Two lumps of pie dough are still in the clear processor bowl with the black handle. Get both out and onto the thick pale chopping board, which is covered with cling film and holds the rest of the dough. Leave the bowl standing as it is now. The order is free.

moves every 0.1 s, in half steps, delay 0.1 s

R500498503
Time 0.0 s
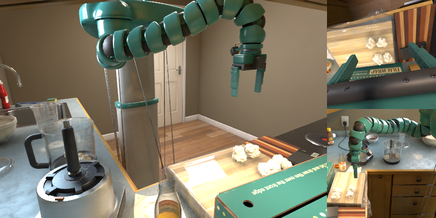C516 R570534412500600500587500549110e516476420

R500494503
R502484504e503484500
R502468504e500466500
R502454504e501452498
R499446504e501448498
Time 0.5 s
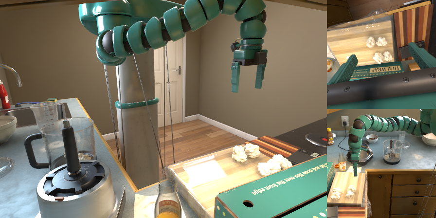C516 R570528412500600500587500549110e517470420

R500438503e502444497
R500438503e502444497
R500446503e501448498
R500454503e501454498
R500456503e501456498
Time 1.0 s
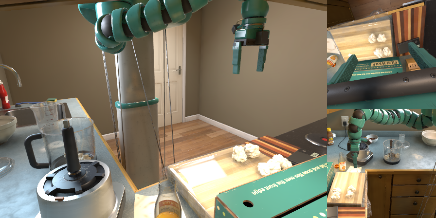C516 R570513412500600500587500549110e517456420

R500456503e501456498
R500462503e498456499
R500476503e503470500
hold
hold
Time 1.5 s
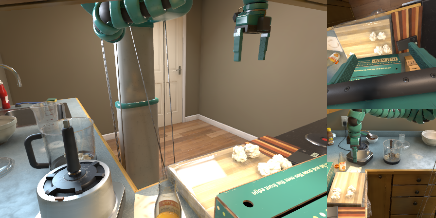C516 R570506412500600500587500549110e517448420

hold
hold
R521508483496494492462
R541520461492488484500
R553534442489484479500
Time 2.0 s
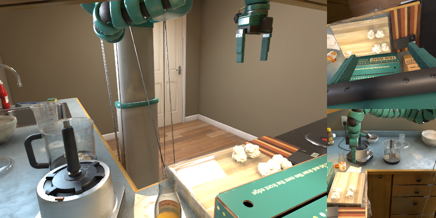C516 R574508408505600498585496553100e517449419

R553540435485482478500
R538532448485484480500
R522518472487490484500
R514510483489492489500
R511512486491494493500
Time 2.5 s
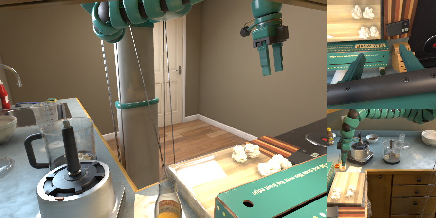C516 R583515397520597489577491563072e516454418

R511514483492496491500
R511514483492496491500e528630539
R509512482490496490500e535624556
R496520479488498493500e542618573
R478534480488502496500e540610585
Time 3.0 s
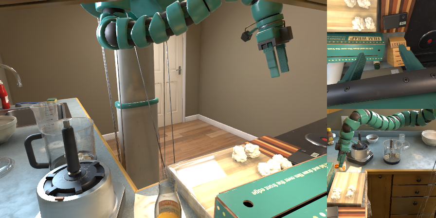C516 R586516393528595483572491569072e520473424

R470540484488502499500e530590582
R466538488487502500500e521566570
R479524491487500500500e513542551
R486512492486498499500e512528543
R466514498484498500500e515532565
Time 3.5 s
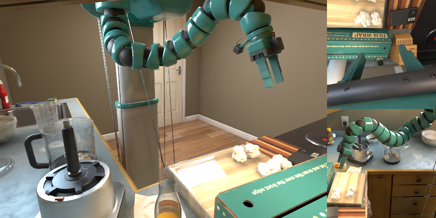C516 R580523389530592474572496569072e525488440

R438518507482498506500e515536591
R418522517483498509500e511532595
R411520519484500513500e506528589
R406520520486502514500
R401518522489502517500
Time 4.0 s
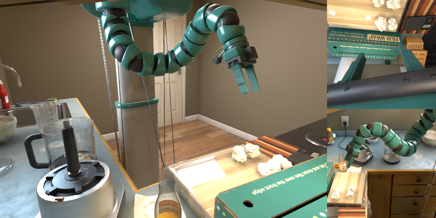C516 R559529392524589462571510569072e527496462

R395518524491502518500
R392514524492502517500
R392514524492502517500
R389516522496502518500
R388520519500504520500
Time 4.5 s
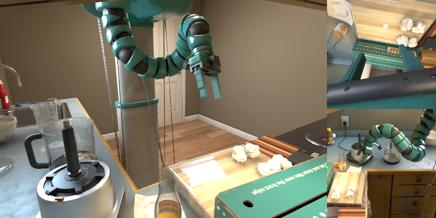C516 R530534398511590458570523568072e524500475

R386522515504506521500e486514504
R386522512508508522500e488500496
R384522508511510521500
R384522505514512521500
R385522504518512519500
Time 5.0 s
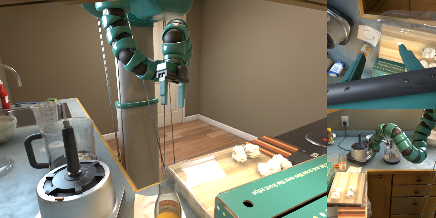C516 R500541401492593465570530565072e520504471

R385522501519514518500
R384520498520514516500
R384520498520514513500
R386516499518514509500
R386514499518514506500
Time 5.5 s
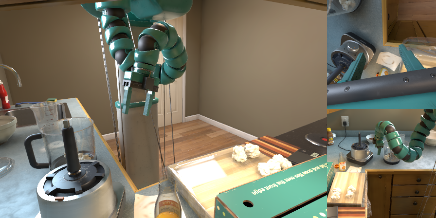C516 R469548401477596484574528561072e512507452

R388510501515512504500
R386504502514512501500
R388498503510510497500
R389492505508506493500
R397488511505504494500
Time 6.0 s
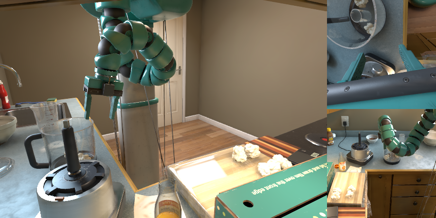C516 R440549401478598498580519557072e496504431

R408484514502504494500
R425488515
R439494513501502498500
R461498510500502500500
hold
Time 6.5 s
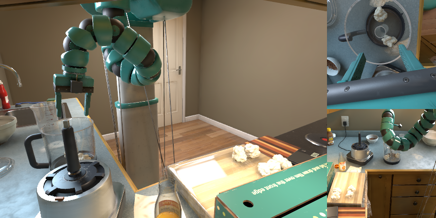C516 R421547403482598500582515556072e482500421

hold
hold
R500498503
R496504502502500501500
R485524503503500502500
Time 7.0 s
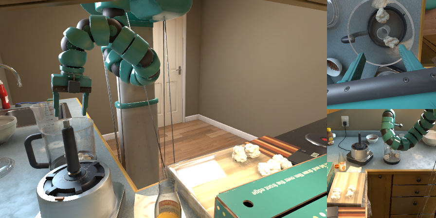C516 R420547403481598500582516556072e481501421

R473544505504500501500
R467564510508502496500
R466570514512502494500e448560495
R474566523515504494500e455554495
R484562530517506495500e469542504
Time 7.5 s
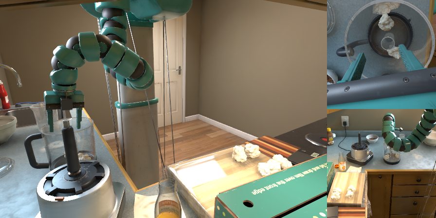C516 R412563406484598510583508555072e472513421

R487558530510506500500
R489562530505502504500
R492562532502502504500e497550533
R492560532505502504500e492558532
R494558531508498499500
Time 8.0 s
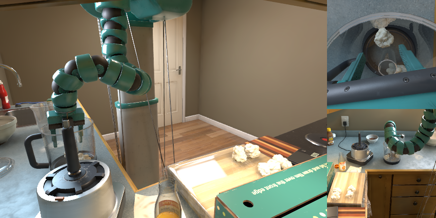C516 R410580413483597518585505553072e469525427

R495552526509494495500
R495542519503494492500
R495530509498494496500
R499514504
hold
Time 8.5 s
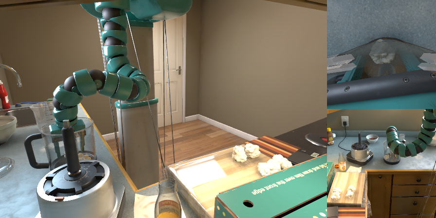C516 R408590417486597520582500557072e466531430

hold
R500498503500500500460
R500498503500500500460
R500498503500500500460
hold
R500498503500500500475
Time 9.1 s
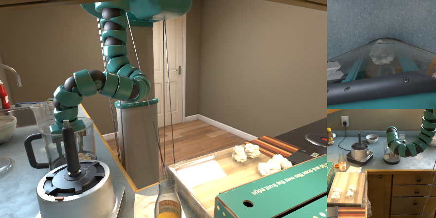C516 R408590417486597520582500557039e466531430

hold
hold
hold
hold
hold
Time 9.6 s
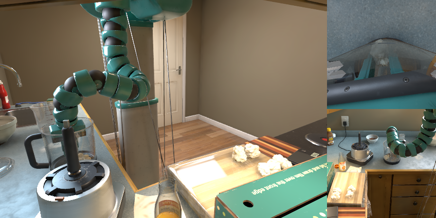C516 R408590417486597520582500557026e466531430

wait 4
R502498504
R501498506
hold
hold
R500480503502500501500
R502462501503500502500e504484485
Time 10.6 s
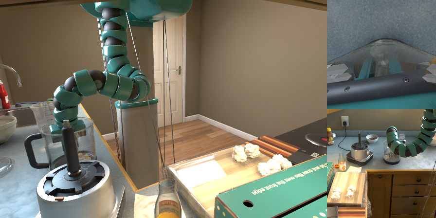C516 R408589417485597521582500557025e466531430

R503444500e507466478
R503434500500500500500e507450472
R502428501498500499500e504450472
R500426503497500498497e501454473
R505424497496500502496e511452476
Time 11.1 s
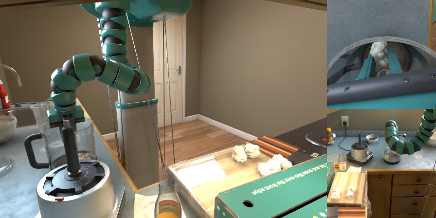C516 R409572417486597520582501557025e468519424

R513424493495502506509e524452483
R529420479490504513497e545454492
R542422469486506517500e560458501
R551432461486508517500
R555446462486510514500
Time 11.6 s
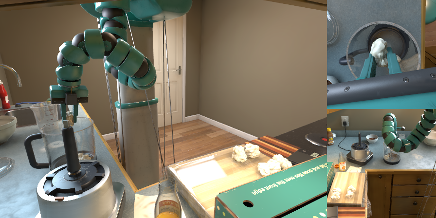C516 R417553410476596511584515553022e480508422

R550462466486510512500
R543472471487508507500
R525486484492504504500
Re515482510
R500500503
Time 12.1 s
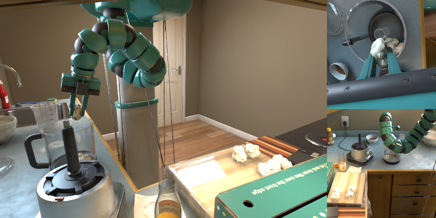C516 R425547404470595505585524546022e489505425

R502498504e503488505
hold
hold
hold
R526496487493504502500
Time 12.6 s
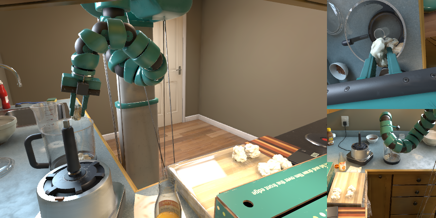C516 R426547404470595505585524546022e490504426

R552496470488508503500
R576498455482512504500
R588504450479516501497
R595510447478518498496
R598514447478518495509
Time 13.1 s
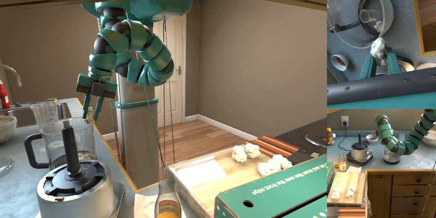C516 R445548392468595494589532532022e500507433

R602518448479520494500e532504528
R602518451479520491497e530504523
R604518452480520490500
R604518455483522489500
R606518459484522488500
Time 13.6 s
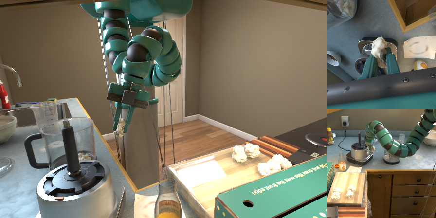C516 R471553378472595484595530510018e507510437

R605520463486522486500
R609518468490524484500
R609518471491526483500
R613520477494528482500
R613520482495530481500
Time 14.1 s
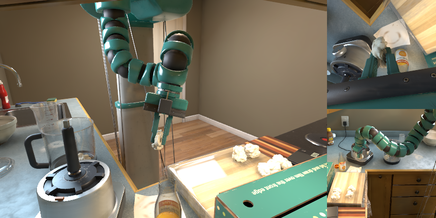C516 R500559370479596482597518485018e510512434

R614516485499530479500
R614516491502532478500
R609518497506532479500
R602520504509532479500
R593520507513532480500e482484435
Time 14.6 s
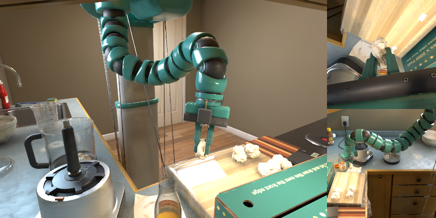C516 R529565368491599489591504458018e510510423

R587526512515530481500e482484432
R576538514516528482500e481490434
R569550516516528482500e483496438
R553554516514526486500e485494445
R541550512510520487500e492500458
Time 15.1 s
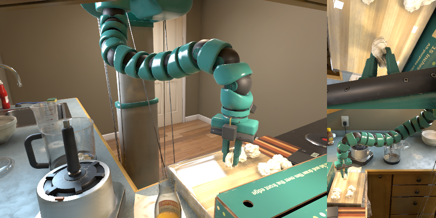C516 R548577371503600504577501437018e507507407

R530542511509514489500e498510473
R519528505506512492540e502512481
R510514503501506496540
R503504502500502497540
R502500504500500497540
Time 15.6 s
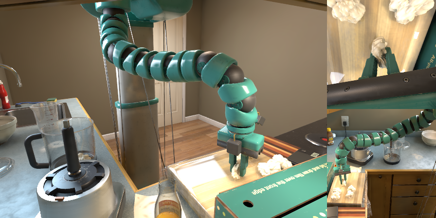C516 R552584373508599509572500430023e507509404

R500500500500500500540
R502498501499500502527
hold
hold
hold
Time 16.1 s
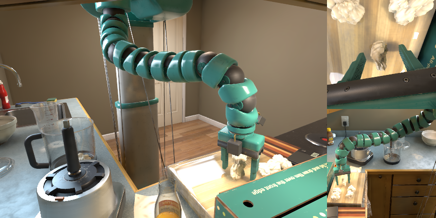C516 R552584372508599508572500430072e507509404

hold
R496470502493500505500
R493440499486500512500e506458515
R492424494476500511500e500444523
R491424485470502509500e497450530
R494442485472502503500e499480537
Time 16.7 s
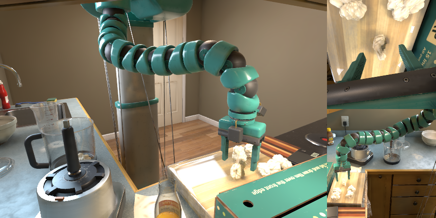C516 R551572371502600496572496430072e507500409

R496462486477502500500e501504544
R500472487480502497500e514524557
R497474490478502495500e530536572
R484474495478504498500e539540589
R473476499477506500500e538534588
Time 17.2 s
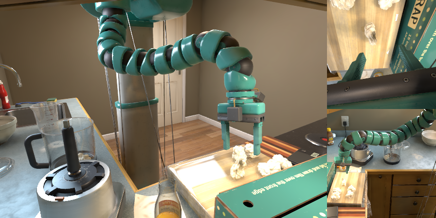C516 R550563367504597475570480431072e512506426

R469478501477508500500e530526582
R458474508478510498500e524518580
R442468515479514501500e521512583
R430468524480516502500e517510582
R424470532483518502500e511508577
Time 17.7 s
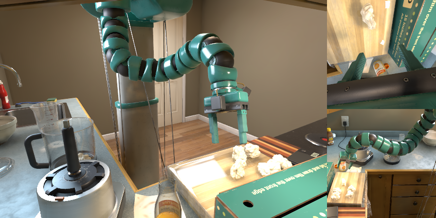C516 R538556368502591458563466430072e517509448

R418474537489518501500
R412476540492520501500
R408476542494520501500
R404476544494522501500
R399478545496522499500e488548516
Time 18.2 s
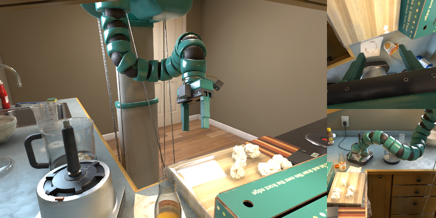C516 R515549378495587451550460423072e517507464

R395484542498524499500e485542506
R388482539501528498500e484510500
R386490535507532498500e485492490
R392498527510534500500e486486469
R396502520513536503500e487482459
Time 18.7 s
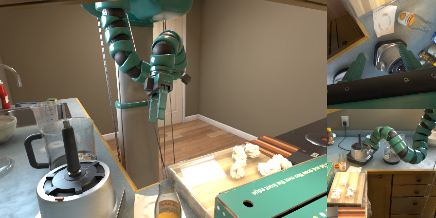C516 R487547388486589456529461413072e513510463

R398504516513538503500e482488445
R399504512513538500500e474502433
R402504512511538499500e471498434
R405502511510538497500e466492433
R408502514508538496500e461494433
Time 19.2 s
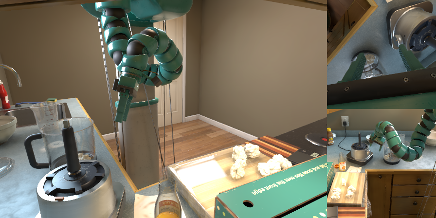C516 R460549391474593474498472404072e507508448

R411498516507538495500e458492437
R412496518505538494500e454484439
R416494520505536491500e447480438
R419494523505536491500
R421494522505536491500
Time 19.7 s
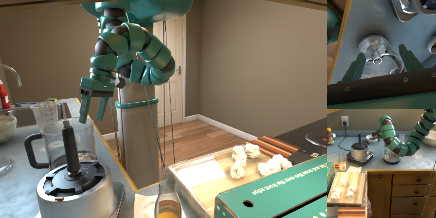C516 R437549395474596488464479409072e494504431

R422498525503538490500
R423500526500536490500
R430502524499532489500
R440504521497526490500
R450506522499520492500
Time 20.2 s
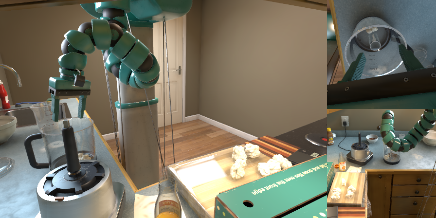C516 R417549400481598497436485425072e476503419

R468506518499514494500
R487502510
hold
hold
R500498503
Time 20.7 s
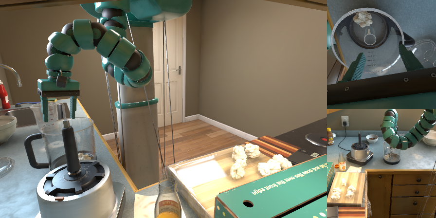C516 R411550403484599498429487431072e472503417

R499500502500498500500e499496502
R501506493499492502500
R506518487501486506500
R518542504509482505500
R528562522516484500500e513556528
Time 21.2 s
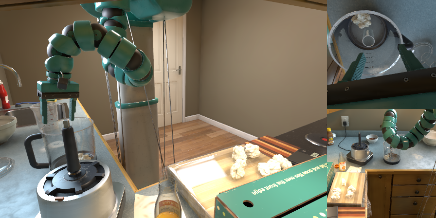C516 R412554401482598498434487426072e474505420

R526572518506488492500e501554528
R519572505493492487500e486548527
R515560497488500483500e477540520
R514550496488504480500e472530513
R512538494489504479500e469520507
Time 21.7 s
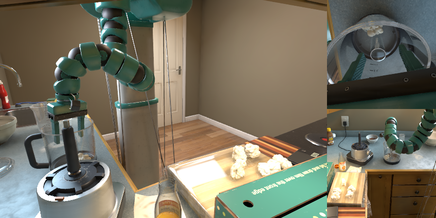C516 R417572403492600497439493421072e471517426

R512534497489502479500e469518507
R514542498491496483500e474526513
R517552501492494484500e477540520
R522554497492496484500e480540520
R527550495494500482500e482534516
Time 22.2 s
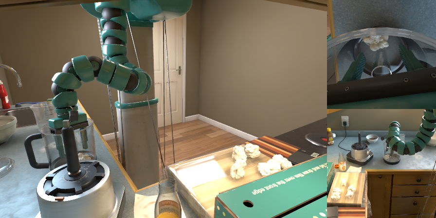C516 R421584401509599489439497421072e465525430

R523532493494502485500e485520509
R516514492494502488500
R508504496
hold
hold
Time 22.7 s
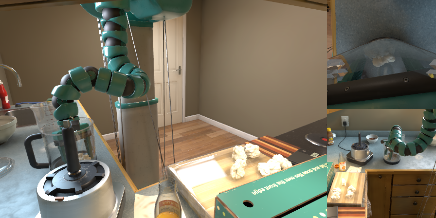C516 R425590399519597485438500422072e463528431

R500498503500500500460
R500498503500500500460
R500498503500500500460
hold
R500498503499500502460
R500498503499500502490
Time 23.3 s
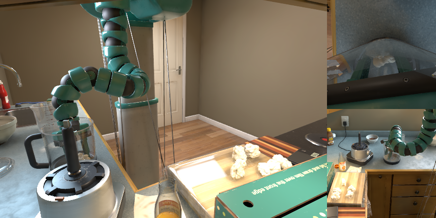C516 R425590399519597485438500422034e463528431

R502498504500500500490
hold
R502498501500500500495
hold
hold
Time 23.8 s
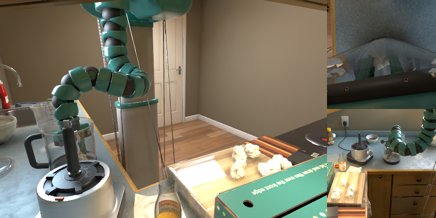C516 R425590399519597485438500422028e463528431

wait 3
R497478500495502503500
R494458498494502508500
R493442499500502516500
R493434499510502520500
R494426498512504520500
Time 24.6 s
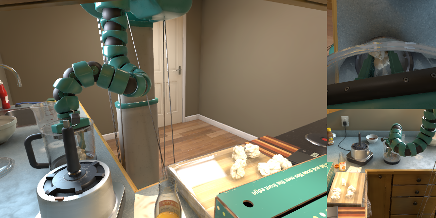C516 R423581399511598484437494423027e467522430

R496422502514504521500
R488414509513504526500
R484410513513504528500
R498408506509504530500e555454485
R518412494504504531500
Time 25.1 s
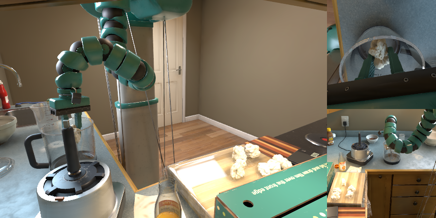C516 R421560400489599495436489424027e478508423

R535430484499502524500
R539452480495500516500
R526476487e539466518
R510492497498500503500
hold
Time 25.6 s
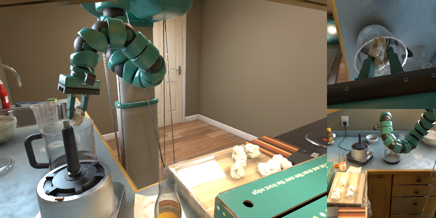C516 R428547396474596494438478425027e490502426

hold
hold
R526494490496498502500
R555492475492498504500
R582496463488496503500
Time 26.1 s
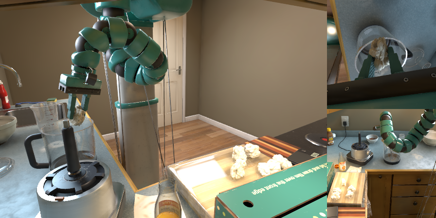C516 R432546394473596492438476425027e494503429

R597504457484496500500
R605512458484496498500
R606518459485496493500
R608520460487494490500
R611520463489494489500
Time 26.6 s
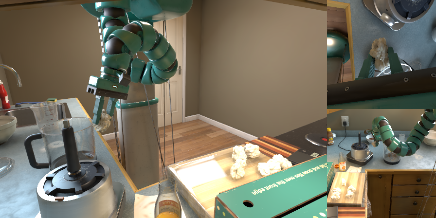C516 R457549382474594479440468427027e504506439

R613522467490496487500
R613522472493498487500
R614524481497496485500
R614528488499496482500
R615532496502498481500
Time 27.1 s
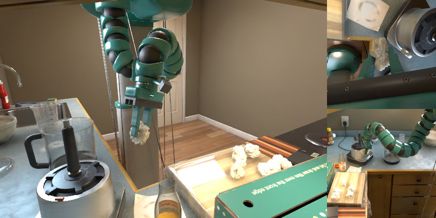C516 R487556374486595474440470426027e509508443

R612536504506498482500
R611542511511496483500
R607550513512498481500
R594560513514498483500
R580566515515498484500
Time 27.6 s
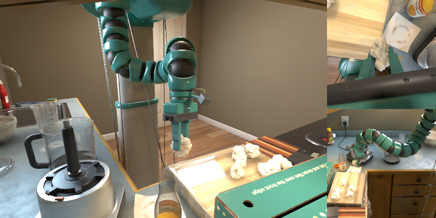C516 R515568375500598481438485423027e510513441

R560564514514498488500
R543556511511498489500
R529542508507498491500
R519530505505500494500
R509514502
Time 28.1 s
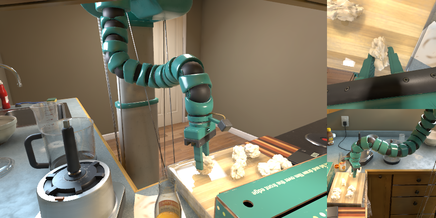C516 R528583378508599492438499421027e506520436

Re501528493
hold
hold
R502502504
R502500504500500500540
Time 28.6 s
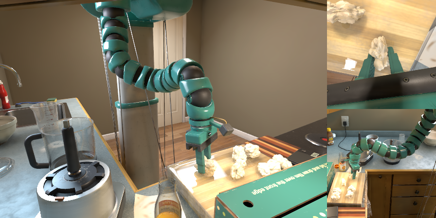C516 R529584377509599492438500422027e506523435

R500498503500500500540
R500498503500500500540
R500500503500500500540
R500500503500500500535
R500498503
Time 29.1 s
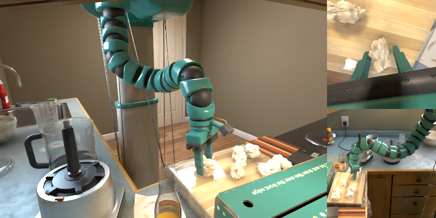C516 R529584378509599493438500422067e506523435

hold
hold
R500490503
R499468504
R498444506500500500538
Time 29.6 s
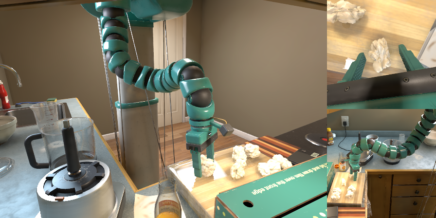C516 R529583378509599493438500422072e507522435

R498424503497500500500
R499416502494500501500
R498416499490500500500
R498424499487500500500
R498438503487502500500
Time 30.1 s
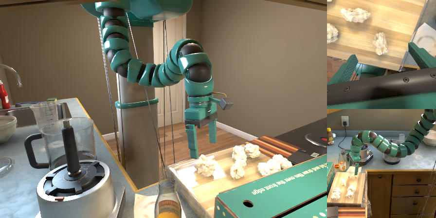C516 R528564378510599488438497422110e512512438

R498454506492502501500
R499476504
R499490502
hold
hold
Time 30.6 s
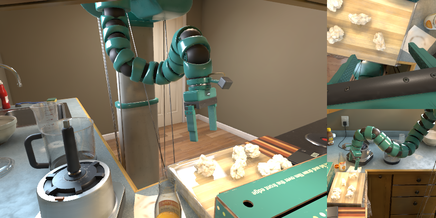C516 R528556378510598483437493422110e514509440

hold
hold
hold
hold
hold
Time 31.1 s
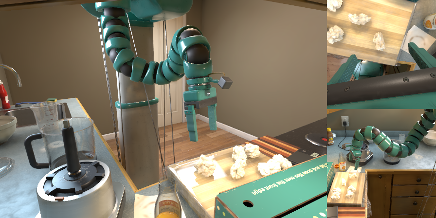C516 R528556378510598483437493422110e514509440

hold
hold
hold
hold
hold
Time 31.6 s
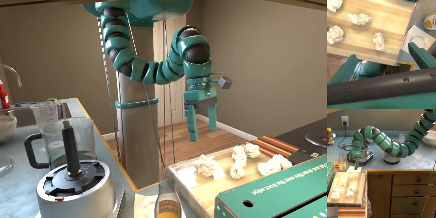C516 R528556378510598483437493422110e514509440

done
